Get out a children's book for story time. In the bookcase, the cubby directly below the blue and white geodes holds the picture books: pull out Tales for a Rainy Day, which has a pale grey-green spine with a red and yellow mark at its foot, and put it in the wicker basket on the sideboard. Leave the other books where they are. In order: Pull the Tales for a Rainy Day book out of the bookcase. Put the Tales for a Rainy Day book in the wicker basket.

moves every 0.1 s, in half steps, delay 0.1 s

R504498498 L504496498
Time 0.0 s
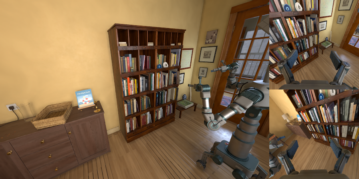C521 R748565566409526533541534585096e832619570 L661594508513520597599507486096e665655424

B503500500
B510500499
L501498502 B520501499
B530501498
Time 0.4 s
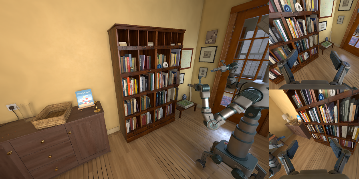C521 R748565567409526533541534585096e831619571 L660593509513520597599507485096e664655426

B539501497
B547501497
B554502496
B560502496
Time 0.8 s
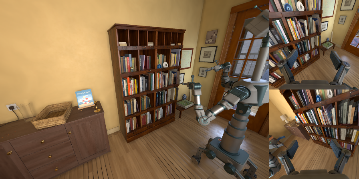C521 R739565584410526534541534584096e824619585 L651593526514520597599507485096e656655440

B564502496
B567502495
B569502495
R504496498 B568502495
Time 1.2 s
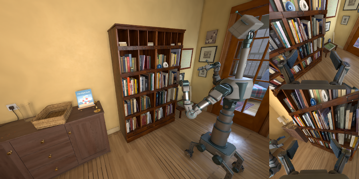C521 R726565608410526535543534584096e811619607 L637594552515520597598507483096e641655465

B566501495
B563501496
B558502496
B552502496
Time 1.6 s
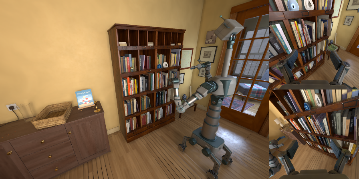C521 R713565633411526536544534583096e798619632 L623594579517520597598507482096e627655492

B545501497
B536501498
B526501498
B516501499
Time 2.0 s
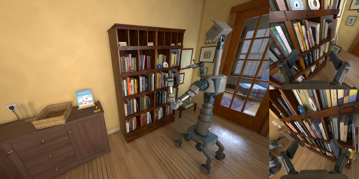C521 R705565650411526537544535583096e790619648 L615594596517520596598507481096e617655510

B507500500
hold
hold
hold
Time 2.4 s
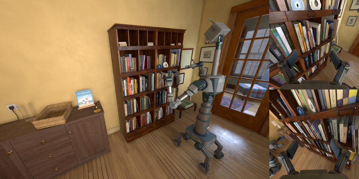C521 R704565651411526537544534583096e788619652 L614593598517520596598507481096e614655514

hold
hold
hold
hold
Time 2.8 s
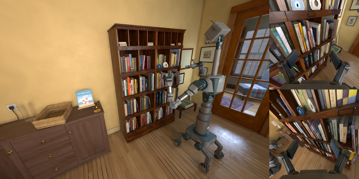C521 R704565652411526537545534583096e788619652 L614594598517520596598507481096e614655514

R504492498 L504492498e497494495
R504482498e513480498 L504480498e494476479
R505466497e522462495 L504466498e491456469
R507452496e521448496 L505452497e490442467
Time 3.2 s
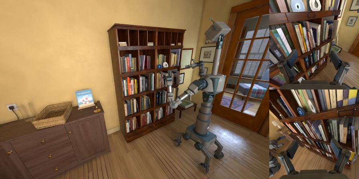C521 R704561652411526537545534583096e790614652 L614590598517520596598507481096e613649510

R505444497e514442497 L505442497e485434471
R502448499e512446496 L504446498e489438479
R503452501e512452496 L502452499e495446482
R503454501e509456495 L502454499e496448484
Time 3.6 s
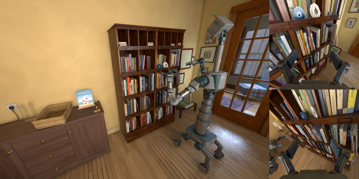C521 R704552651411526537545534583096e792604651 L614580598517520596598507481096e611639506

R504456500e509458495 L502454499e497448486
R504458498e509458495 L504456500e497450486
R504456498e510456497 L504456500e496450484
R504462500e510460497 L504462498e498452483
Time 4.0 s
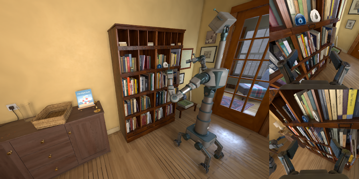C521 R704541651411526537544534583096e795592650 L614570598517520596598507481096e610624501

R503472501e512470494 L502472499e504462482
Re511486495 Le503476485
hold
hold
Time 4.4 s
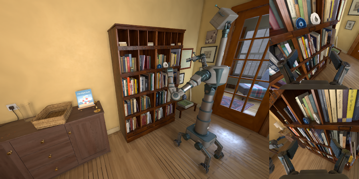C521 R704538652411526537545534583096e797587650 L614567598517520596598507481096e611619498

hold
hold
R496506500502504499500 L511512508507500501500
R484520504504508495495 L518532522515498503493
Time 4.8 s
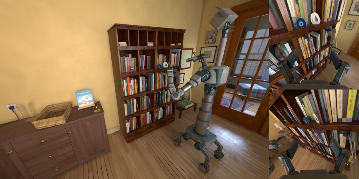C521 R704538652411526538545534583096e797588650 L614567598517519597598507481096e611619498

R470534506507512492500 L526552538522496504500
R460540509509516491494 L532566549528496506490
R455544509509520491500 L539570554530494505500
R453542508509520491497 L542570555529492503495
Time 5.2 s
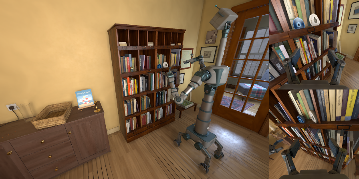C521 R696547654417529548555527579088e792589650 L619580607514503599598514485084e624634500

R453542508509520491500 L542568557528490502500
R453540508509522491497 L543566559524488499495
R452540507509522491500 L546564560521486498500
R452540507509520491496 L549562560521484498496
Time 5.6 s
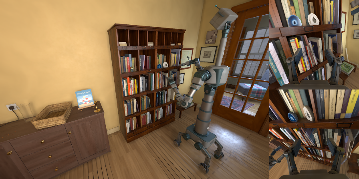C521 R684556656428531562568518571082e780590650 L629595620507484598599516496074e646648505

R453540508509520491500e448496495 L550562560521482496500
R451540509507518492497e460476500 L553560560518480495495
R452542511508518494500e465470502 L555560560515478495500
R454542515508516494497e470464502 L555558560514478493496
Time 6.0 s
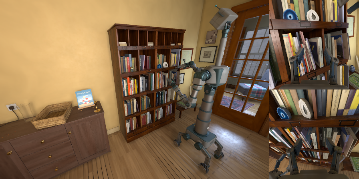C521 R673565658440531573579509561074e769588650 L640608634493469595598513512064e664654510

R455544514506512495500e478448505 L557558559512476492500
R457544517507510496500e479434504 L558558556510474493495
R461546520507510496497e479432502 L561558554510472493500
R465544520505506497496e473440496 L559554551509472491500
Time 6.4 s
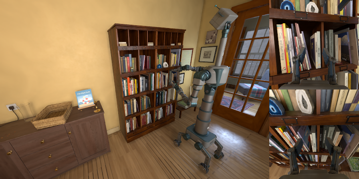C521 R662576662448528581585503553069e763577650 L652622647474462588595506531055e672655518

R473538518504504498500e477458494 L549544540507476492500
R482526514503502501500e484468495 L537528528504482495500
R492514506 L520516512501490497500
L505502502499498498497
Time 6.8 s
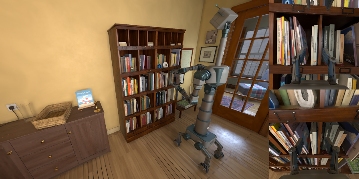C521 R656584665451525583586500551067e758567649 L662630655458459581589500546055e682653530

L501498497499500498497
hold
hold
hold
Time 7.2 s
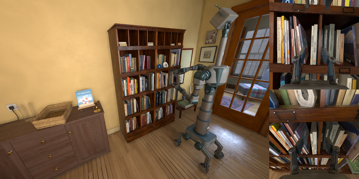C521 R656584665451526583586501551067e758567649 L662631655457459581588500547052e683653531

R501498497502500499500
hold
L500496496
L500494496
hold
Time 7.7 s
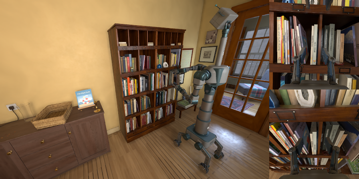C521 R656584665451526583586500551067e758567649 L662631655457459581589500547052e683653531

hold
R501496497
hold
R498496501500500500488
R492498511e493492499
R484502522500502500464e487484496
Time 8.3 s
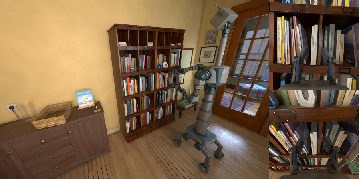C521 R656584666451526583586500551067e758567649 L662630655457459581588500547052e683653531

R478504531500504500500e480476492
R473504540500506500468e474466489
R471506544e471472488
R471500548500504500477e471484488
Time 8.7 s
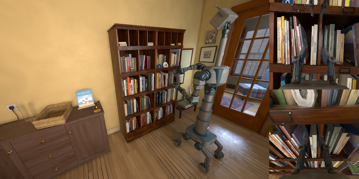C521 R651585673453526585588500548023e754561648 L662631655457459581588500547052e684654531

R472502550e471490488
R473504552e473486487
R474502551
R481508539 L501496497
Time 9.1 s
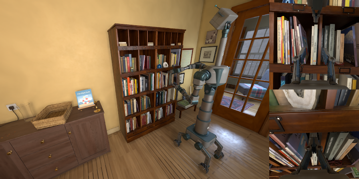C521 R645587684455526586589500546000e748557645 L662630655457459581588500547052e684653531

R492512520
R497518504
R501522497500500500500e492510497
R502528495e491502496
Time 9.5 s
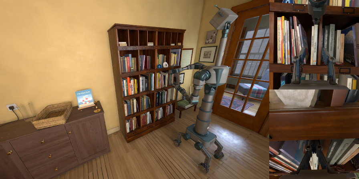C521 R642589690455525586588500547000e745560644 L662630655457459581588500547052e684653530

R503528492e495492496
R508526485493500495500
R515526472487500493500
R520526461485500492500
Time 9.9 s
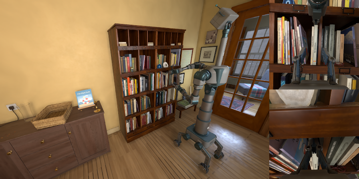C521 R642589689455523586589500546000e745557643 L662630654457459581589500547052e684653531

R525528452485500492500
R526530449485498492500
R524532450484498490500e513494504
R523536452484500490500e507490501
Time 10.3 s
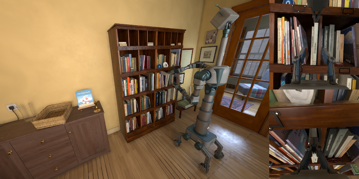C521 R647589680455529585589501546000e749555645 L662630654458459581589500547052e684653531

R521538453486500489500e508498503
R520540456487500491500e509504504
R519540463487500491500
R515538472487500491500
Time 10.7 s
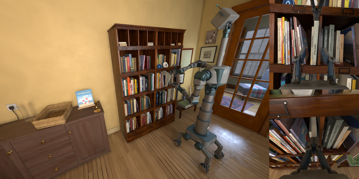C521 R653591669456535583589501546000e751552645 L662630654457459581589500547052e684653531

R509536482
R503532492493500495500
R500528500
L496500502
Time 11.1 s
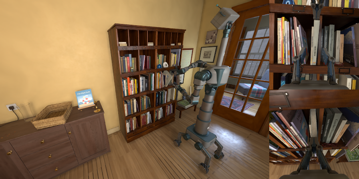C521 R656593663457540581589500546000e752552645 L662630654458459581589500547052e684653531

hold
hold
L491500518503500501500
L483498538506500504500
L475496557507500505500
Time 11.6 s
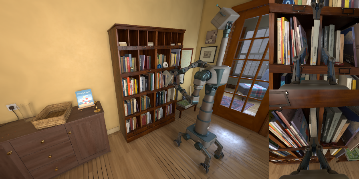C521 R656593662458540581589500546000e752552645 L662630655458458580589500546052e683653532

L470492569507500505500
L468484570506500504500
L469478563505500502496
L473474557
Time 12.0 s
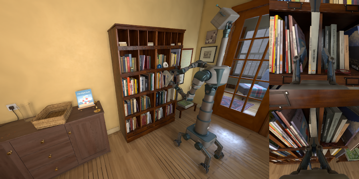C521 R656593662457540581589500546000e752552645 L656628669459451577588501547052e674648547

L474472551499502498494
L478476540
L483484529497500499500
L489492514
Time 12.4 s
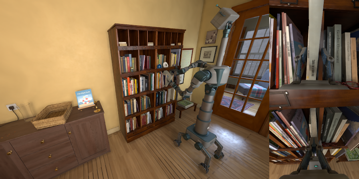C521 R656593663457540581589501546000e752552645 L651622679460450577589500546046e670642558

L494498505
hold
L496500502500500500460
L496500502500500500460
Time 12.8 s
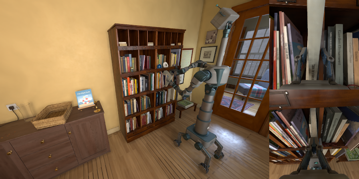C521 R656593663457540581589501546000e752552645 L650621681460451577589500546046e670641560

L496500502500500500460
L496500502500500500465
hold
hold
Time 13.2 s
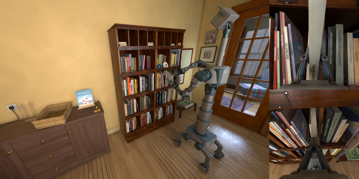C521 R656593663458540581589501546000e752552645 L650621681460451577589500546020e670641560

hold
hold
R509508504
R525490501
R555470506496500497500 L496496502498500496500
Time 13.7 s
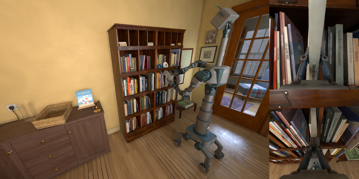C521 R657593663458541581589500546000e753551646 L650621681460450577589501546020e670641560

R582456507e581468515 L504490494499500498500
R599468515e598476515 L512484476
R604486519497500499500e604492515 L522478460
R605502521492498497500e611504511 L530478444508500503500
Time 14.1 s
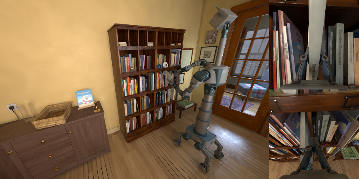C521 R672588666458542580588500547000e769546649 L650621681459454579589501546020e672643557

R606514518487498497500e616510504 L534478438512500505500
R603526513482498496500e613518497 L537482432513500507500
R601534509479498495500e609524489 L538482425514500506500
R600538507478498496500e612524481 L541484418515500508500
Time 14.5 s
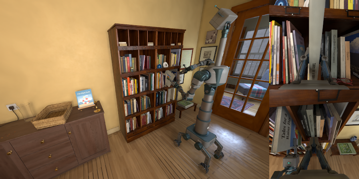C521 R694591671457550575588503548000e793548650 L657619668460451578589501546021e677649545

R598538506476496497500e609524472 L542484416514498506500
R595536506475496495500 L544484410512498505500
R597538505477496494500 L547482407511500504500
R597538505479496495500 L540484401509498500500
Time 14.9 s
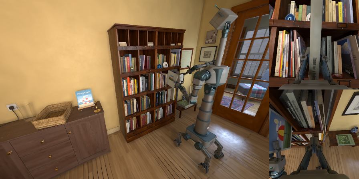C521 R718600674457565563586509550000e823555641 L668617648461446575589501546020e682655525

R596538503479498495500 L528484401507496496500
R596536498478498493500 L488488410507490487500e530500431
R596536494480500492500 L444490425506486477500e535496451
R596536490485502492500 L418492436508482471500e537494468
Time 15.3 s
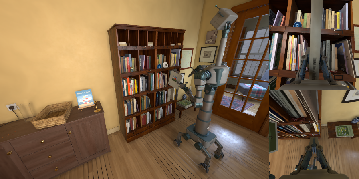C521 R737608675459574552586512550000e838560632 L671616630456448573587495549020e688655511

R596536485487502491500 L412492442507480470500
R596534481490504489500 L408492443505480470500
R597534475493504490500 L406492443505480470500
R597534471495506489500 L405490441505480470500e538490505
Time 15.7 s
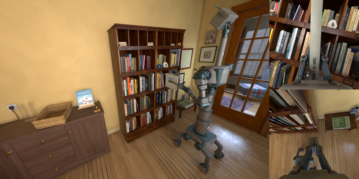C521 R758617673464582545587512548000e852568618 L653616618435460565576476560020e699653504

R595534467494506488500 L403488442506480472500e512498510
R593532466494506488500e536534421 L403488446504482473500e480508510
R594532468496506488500e532536417 L400486450503484474500e445516510
R594532468496506488500e526530415 L399482452502484477500e425520511
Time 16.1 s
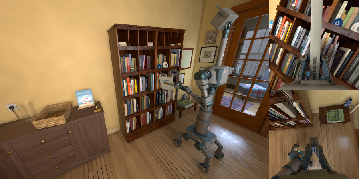C521 R779625667473586543590507544000e862575600 L632616606419478555559460570020e705651505

R591532467496508488500e520522420 L398478453501484479500e429518523
R574526474497506490500e513514437 L399474455502484481500e435514535
R553518480498504492500e508508458 L400470459501482479500e429512545
R529508490e503504480 L403466460500482478500e428506557
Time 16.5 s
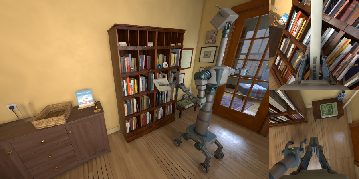C521 R798632661481589542592501540000e866581583 L611614596411497545541452577021e690655510

L407464462499482476500
L420464467499480476500
L434464468499480476500
L449466470498480474500
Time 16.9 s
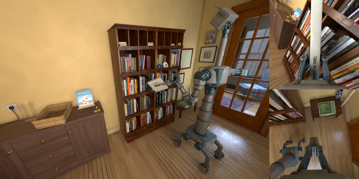C521 R802633660483589542592499539000e867581579 L589608588407522531516448584020e671653530

L461468473500480473500
L469472475501482475500
L474474475501482475500e471460584
L477474473502482472500e472454586
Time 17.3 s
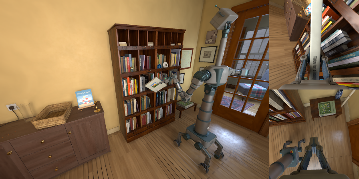C521 R802633661483589542592499539000e867581579 L581603582412544517492450586020e661645549

L483476475501482470500
L486476476500482473500e465448563
R500496496 L487478475500482473500e482442570
L489480474501484470500e492434578
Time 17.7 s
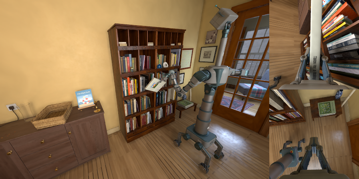C521 R802633661483589542592499539000e867581579 L578600578422562506471456585020e654636561

L493480477501484470500e495430574
L494482483503486479500e500438558
L495486487502490486500e506454542
L498488492501496493500e506474524
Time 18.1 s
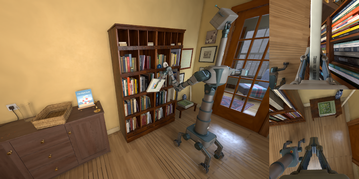C521 R802633660483589542592499539000e867581579 L575597574437578497452465581020e652622576

hold
L501492497
hold
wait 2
R500494496
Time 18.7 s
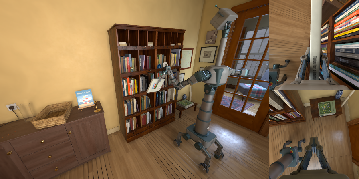C521 R802633660483589542592499539000e867581579 L575597573440580495450467580020e652618579

R502494495
hold
hold
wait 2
B500503500
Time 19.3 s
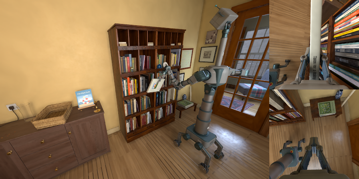C521 R802633660483589542592499539000e867581579 L575597573440580495450467580020e652618579

B501507500
B502511500
B502514500
B502518500
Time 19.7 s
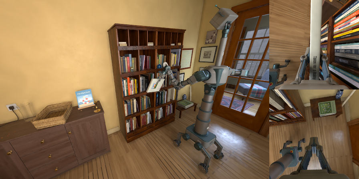C521 R800633660483589542592500539000e864581578 L573596572440580495450467580020e650618578

L499496494503500501500 B503521500
R497494495 L499494494 B503524500
B503528501
B504531501
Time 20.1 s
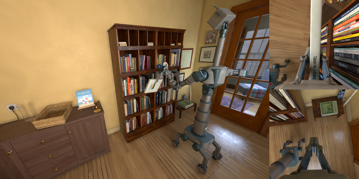C521 R790633656483589542592499539000e853581574 L563597568440580496450466580020e638618573

B505534500
B505538500
B505542500
L500494496 B506544500
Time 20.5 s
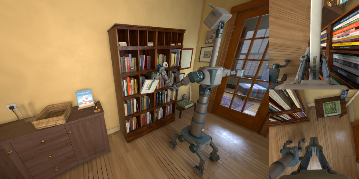C521 R775633651483589542592500539000e838581569 L548597563440580496450467580020e623618568

B506547501
B506550501
B506553500
B507555500
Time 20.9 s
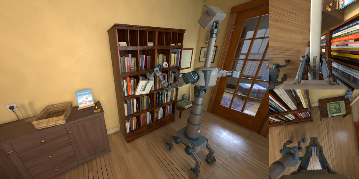C521 R755633643483589542592499539000e817581561 L528597555440580496450467580020e602618560

B508558501
B508560501
B508562501
B508564501
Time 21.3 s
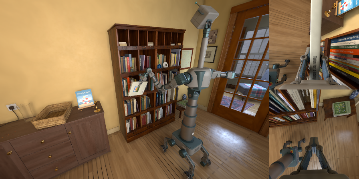C521 R734633636483589542592499539000e799581555 L507597547440580496449467580020e584618553

B508566500
B508568500
B509569501
B509570501
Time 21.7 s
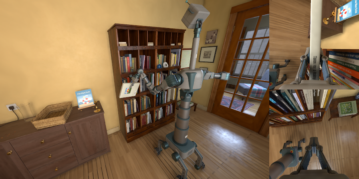C521 R707633625483589542592499539000e772581545 L480597537440580496449467579020e557618543

B509572501
B510573501
B510574500
B509575500
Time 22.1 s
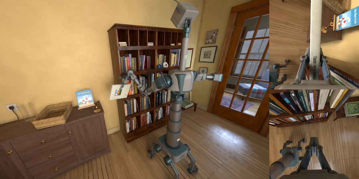C521 R677633615483589542592499540000e742581534 L451597525440580495449467579020e528618532

R501496497 B509576501
B510576501
B510576501
B510576501
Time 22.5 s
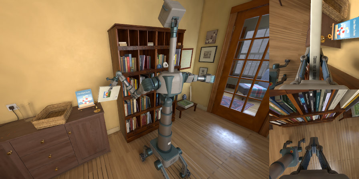C521 R646633603483589542592499540000e711581523 L419597513440580495449466579020e497618520

B510575501
B509575501
B509575500
B510574500
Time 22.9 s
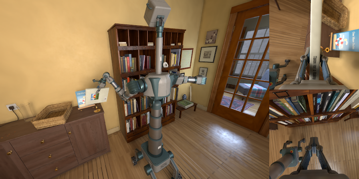C521 R614633592483589541592499540000e680581511 L388597501440580495449467579020e466618508

B510573501
B509573501
B509571501
B509570501
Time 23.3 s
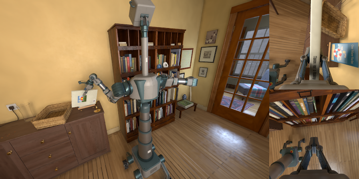C521 R584633580482589541592499540000e650581500 L358597490440580495449467579020e435618496

B508568501
B508567500
B508564500
B508563501
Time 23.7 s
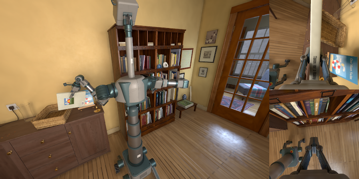C521 R555633569482589541592499540000e622581489 L330597478440580495448467579020e407618485

B508561501
B508558500
B507556500
B507554501
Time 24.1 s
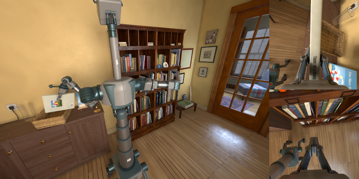C521 R530633560482589541591499540000e597581480 L305597468440580495448467579020e382618476

B507551501
B506547500
B505545500
B505542501
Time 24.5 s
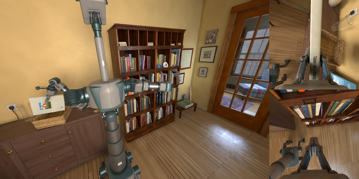C521 R509632551482589541591499541000e576581472 L283597460440580495448467579020e361618467

B505539501
B505535500
B504532500
B504529500
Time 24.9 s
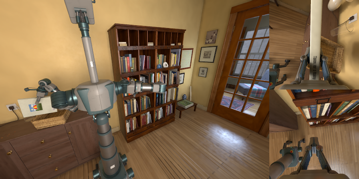C521 R492632545482589541591499541000e560581465 L267597453440580495448467579020e345618461

B503526500
B503522500
B502518501
B502515501
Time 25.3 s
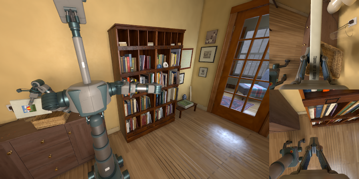C521 R482632541482589541591499541000e549581461 L256597449440580495448467579020e334618457

R506500499498500501500 B502512500
B501508500
hold
hold
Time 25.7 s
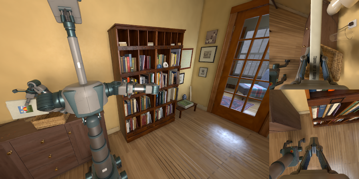C521 R476632539482590541591499541000e544581460 L251597446440580495448467579020e329618454

hold
hold
hold
hold
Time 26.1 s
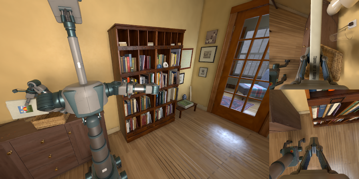C521 R477633539482590541591500541000e544581460 L252597447440580495448467579020e329618454

hold
L498498519505504502500
L493504544510508502500
L488510573515514499500
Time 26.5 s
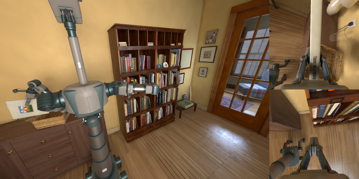C521 R477633539482590541591500541000e544581460 L252597448440580496449465579020e330618455

L483512594518518500500
L483514603520520499500
L483514603522520500500e518484518
L485514602522520500500e513482516
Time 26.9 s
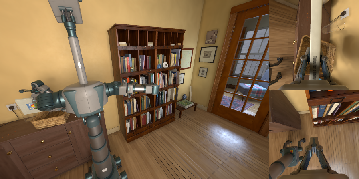C521 R477633539482590541591500541000e544581460 L248602468441580512458457580020e333616457

L485512602521520501500e506484512
L483512603521520501500
L483512599522520500500e482496496
L488508578518516500500e478500493
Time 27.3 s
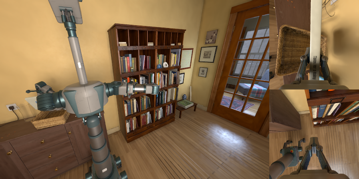C521 R477633539482590541591500541000e544581460 L244607491445577532469445578020e335613460

L491502554513512500500
L498496528
hold
hold
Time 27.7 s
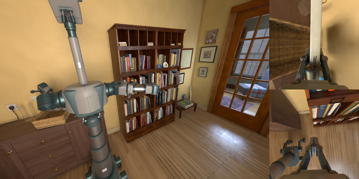C521 R477633539482590541591500541000e544581459 L241610505449574543475439575020e332613459

L502490495504500500500
L499492498
L497504504
L495518512
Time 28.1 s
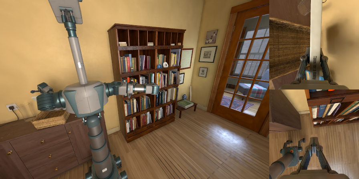C521 R477633539482590541591500541000e544581459 L242609505449574544475439575020e332613459

L493534522504498503500
L489542528
L490548530504500503500
L489550528504500503500
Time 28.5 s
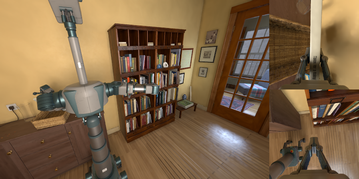C521 R477633539482590541591500541000e544581459 L240618510448573543475438575020e332615458

L491552527e500506496
L493554522503498501500e498504496
L496554518e496508493
L496556513e493512490
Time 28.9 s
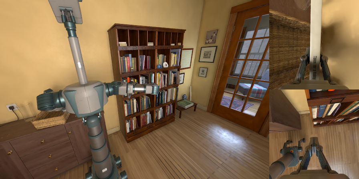C521 R477633539482590541591500541000e544581459 L237631517446573543475438574020e332617456

L495554512e491510491
L496548511e490506494
L496534509e489500496
L495522507e487498497
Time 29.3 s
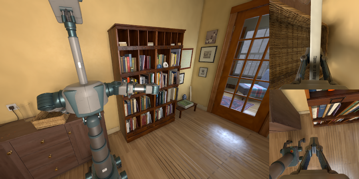C521 R477633539482590541591500541000e544581459 L236645521447573543475438574020e331619454

L496510505e487498500
L496502502e492496502
L498496501e496498502
hold
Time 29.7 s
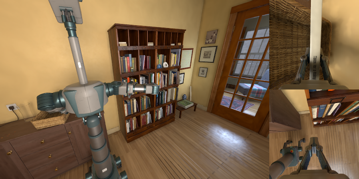C521 R477633539482590541591500541000e544581459 L235650523447573543475438574020e329619454

hold
hold
L500496496501500502540
L500496496501500502540
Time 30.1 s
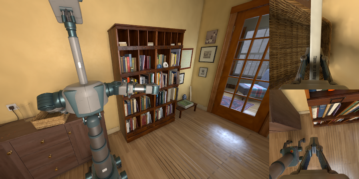C521 R477633539482590541591500541000e544581459 L235650523447573543475438574021e329619454

L501498497501500502540
L501500497500500500540
L501500497500500500539
hold
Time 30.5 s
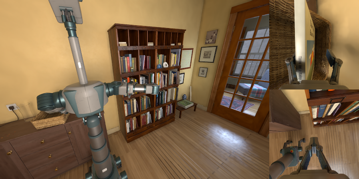C521 R477633539482590541591500541000e544581460 L235650523446572543475438574085e329619454

hold
hold
L500500491499502498500
L497506481
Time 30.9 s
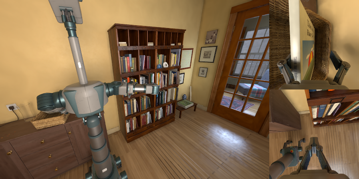C521 R477633539482590541591500541000e544581460 L235650523446572544476437574096e329619454

L498520470500504496500
L503536462500504496500
L509546464500504496500
L510552470500504496500
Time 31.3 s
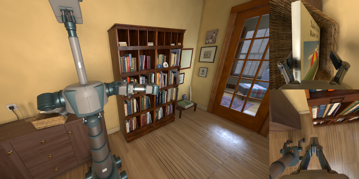C521 R477633539482590541591500541000e544581460 L236656517449573545476438574096e330623451

L508552476500504496500e505518484
L508552480500504496500e504514487
L509548482500504496500e503514487
L511542481500502496500
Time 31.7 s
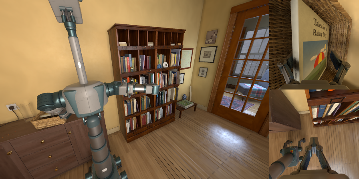C521 R477633539482590541591500541000e544581460 L238669513453575547476438575096e332628446

L511528481
L512512483
L510502488
hold
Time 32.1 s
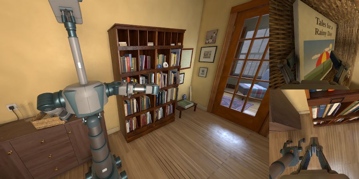C521 R477633539482590541591500541000e544581460 L240675509454575548476438575096e334632444

L503496496
hold
hold
L502498495
L504500489
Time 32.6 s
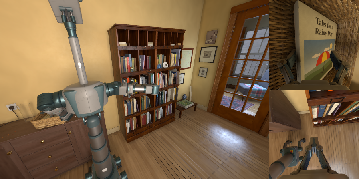C521 R477633539482590541591500541000e544581460 L240675509454575547476438575096e334632443

L505500479
L510494470
L510472466
L508444467500502500500
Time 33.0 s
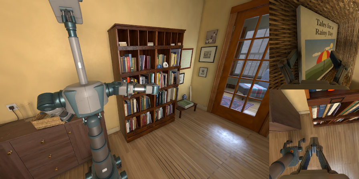C521 R477633539482590541591500541000e544581460 L242674505455575547475438575096e338635442

L508422471e513494512
L506412477e510486520
L507406478e503484519
L508404476e499484516
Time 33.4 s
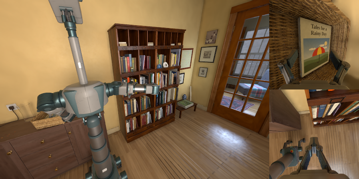C521 R477633539482590541591500541000e544581460 L244660500455575548476438575096e340634443

L512406467e491494505
L517410462e486502494
L520416456
L522418451
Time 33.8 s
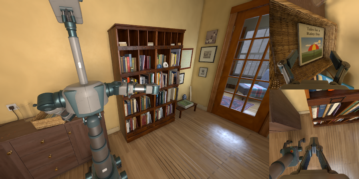C521 R477633539482590541591500541000e544581460 L247640494454575548476438575096e339633444

L525418447
L526422449e490486512
L519436459e488484513
L514454470e489488510
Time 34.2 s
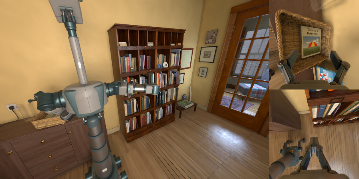C521 R477633539482590541591500541000e544581460 L252623483454575548476438575096e337632445

L506476481
L500490491
L498496496
hold
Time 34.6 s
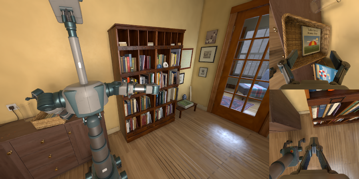C521 R477633539482590541591500541000e544581460 L254617480455575548476438575096e335630446

hold
hold
hold
hold
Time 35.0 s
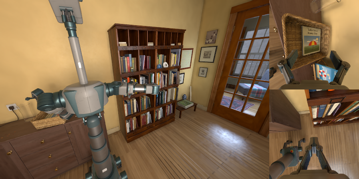C521 R477633539482590541591500541000e544581460 L254617480455575548476438575096e335630446

hold
hold
hold
hold
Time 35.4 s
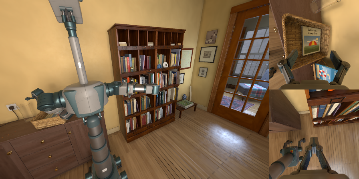C521 R477633539482590541591500541000e544581460 L254617480455575548476438575096e335630446

done
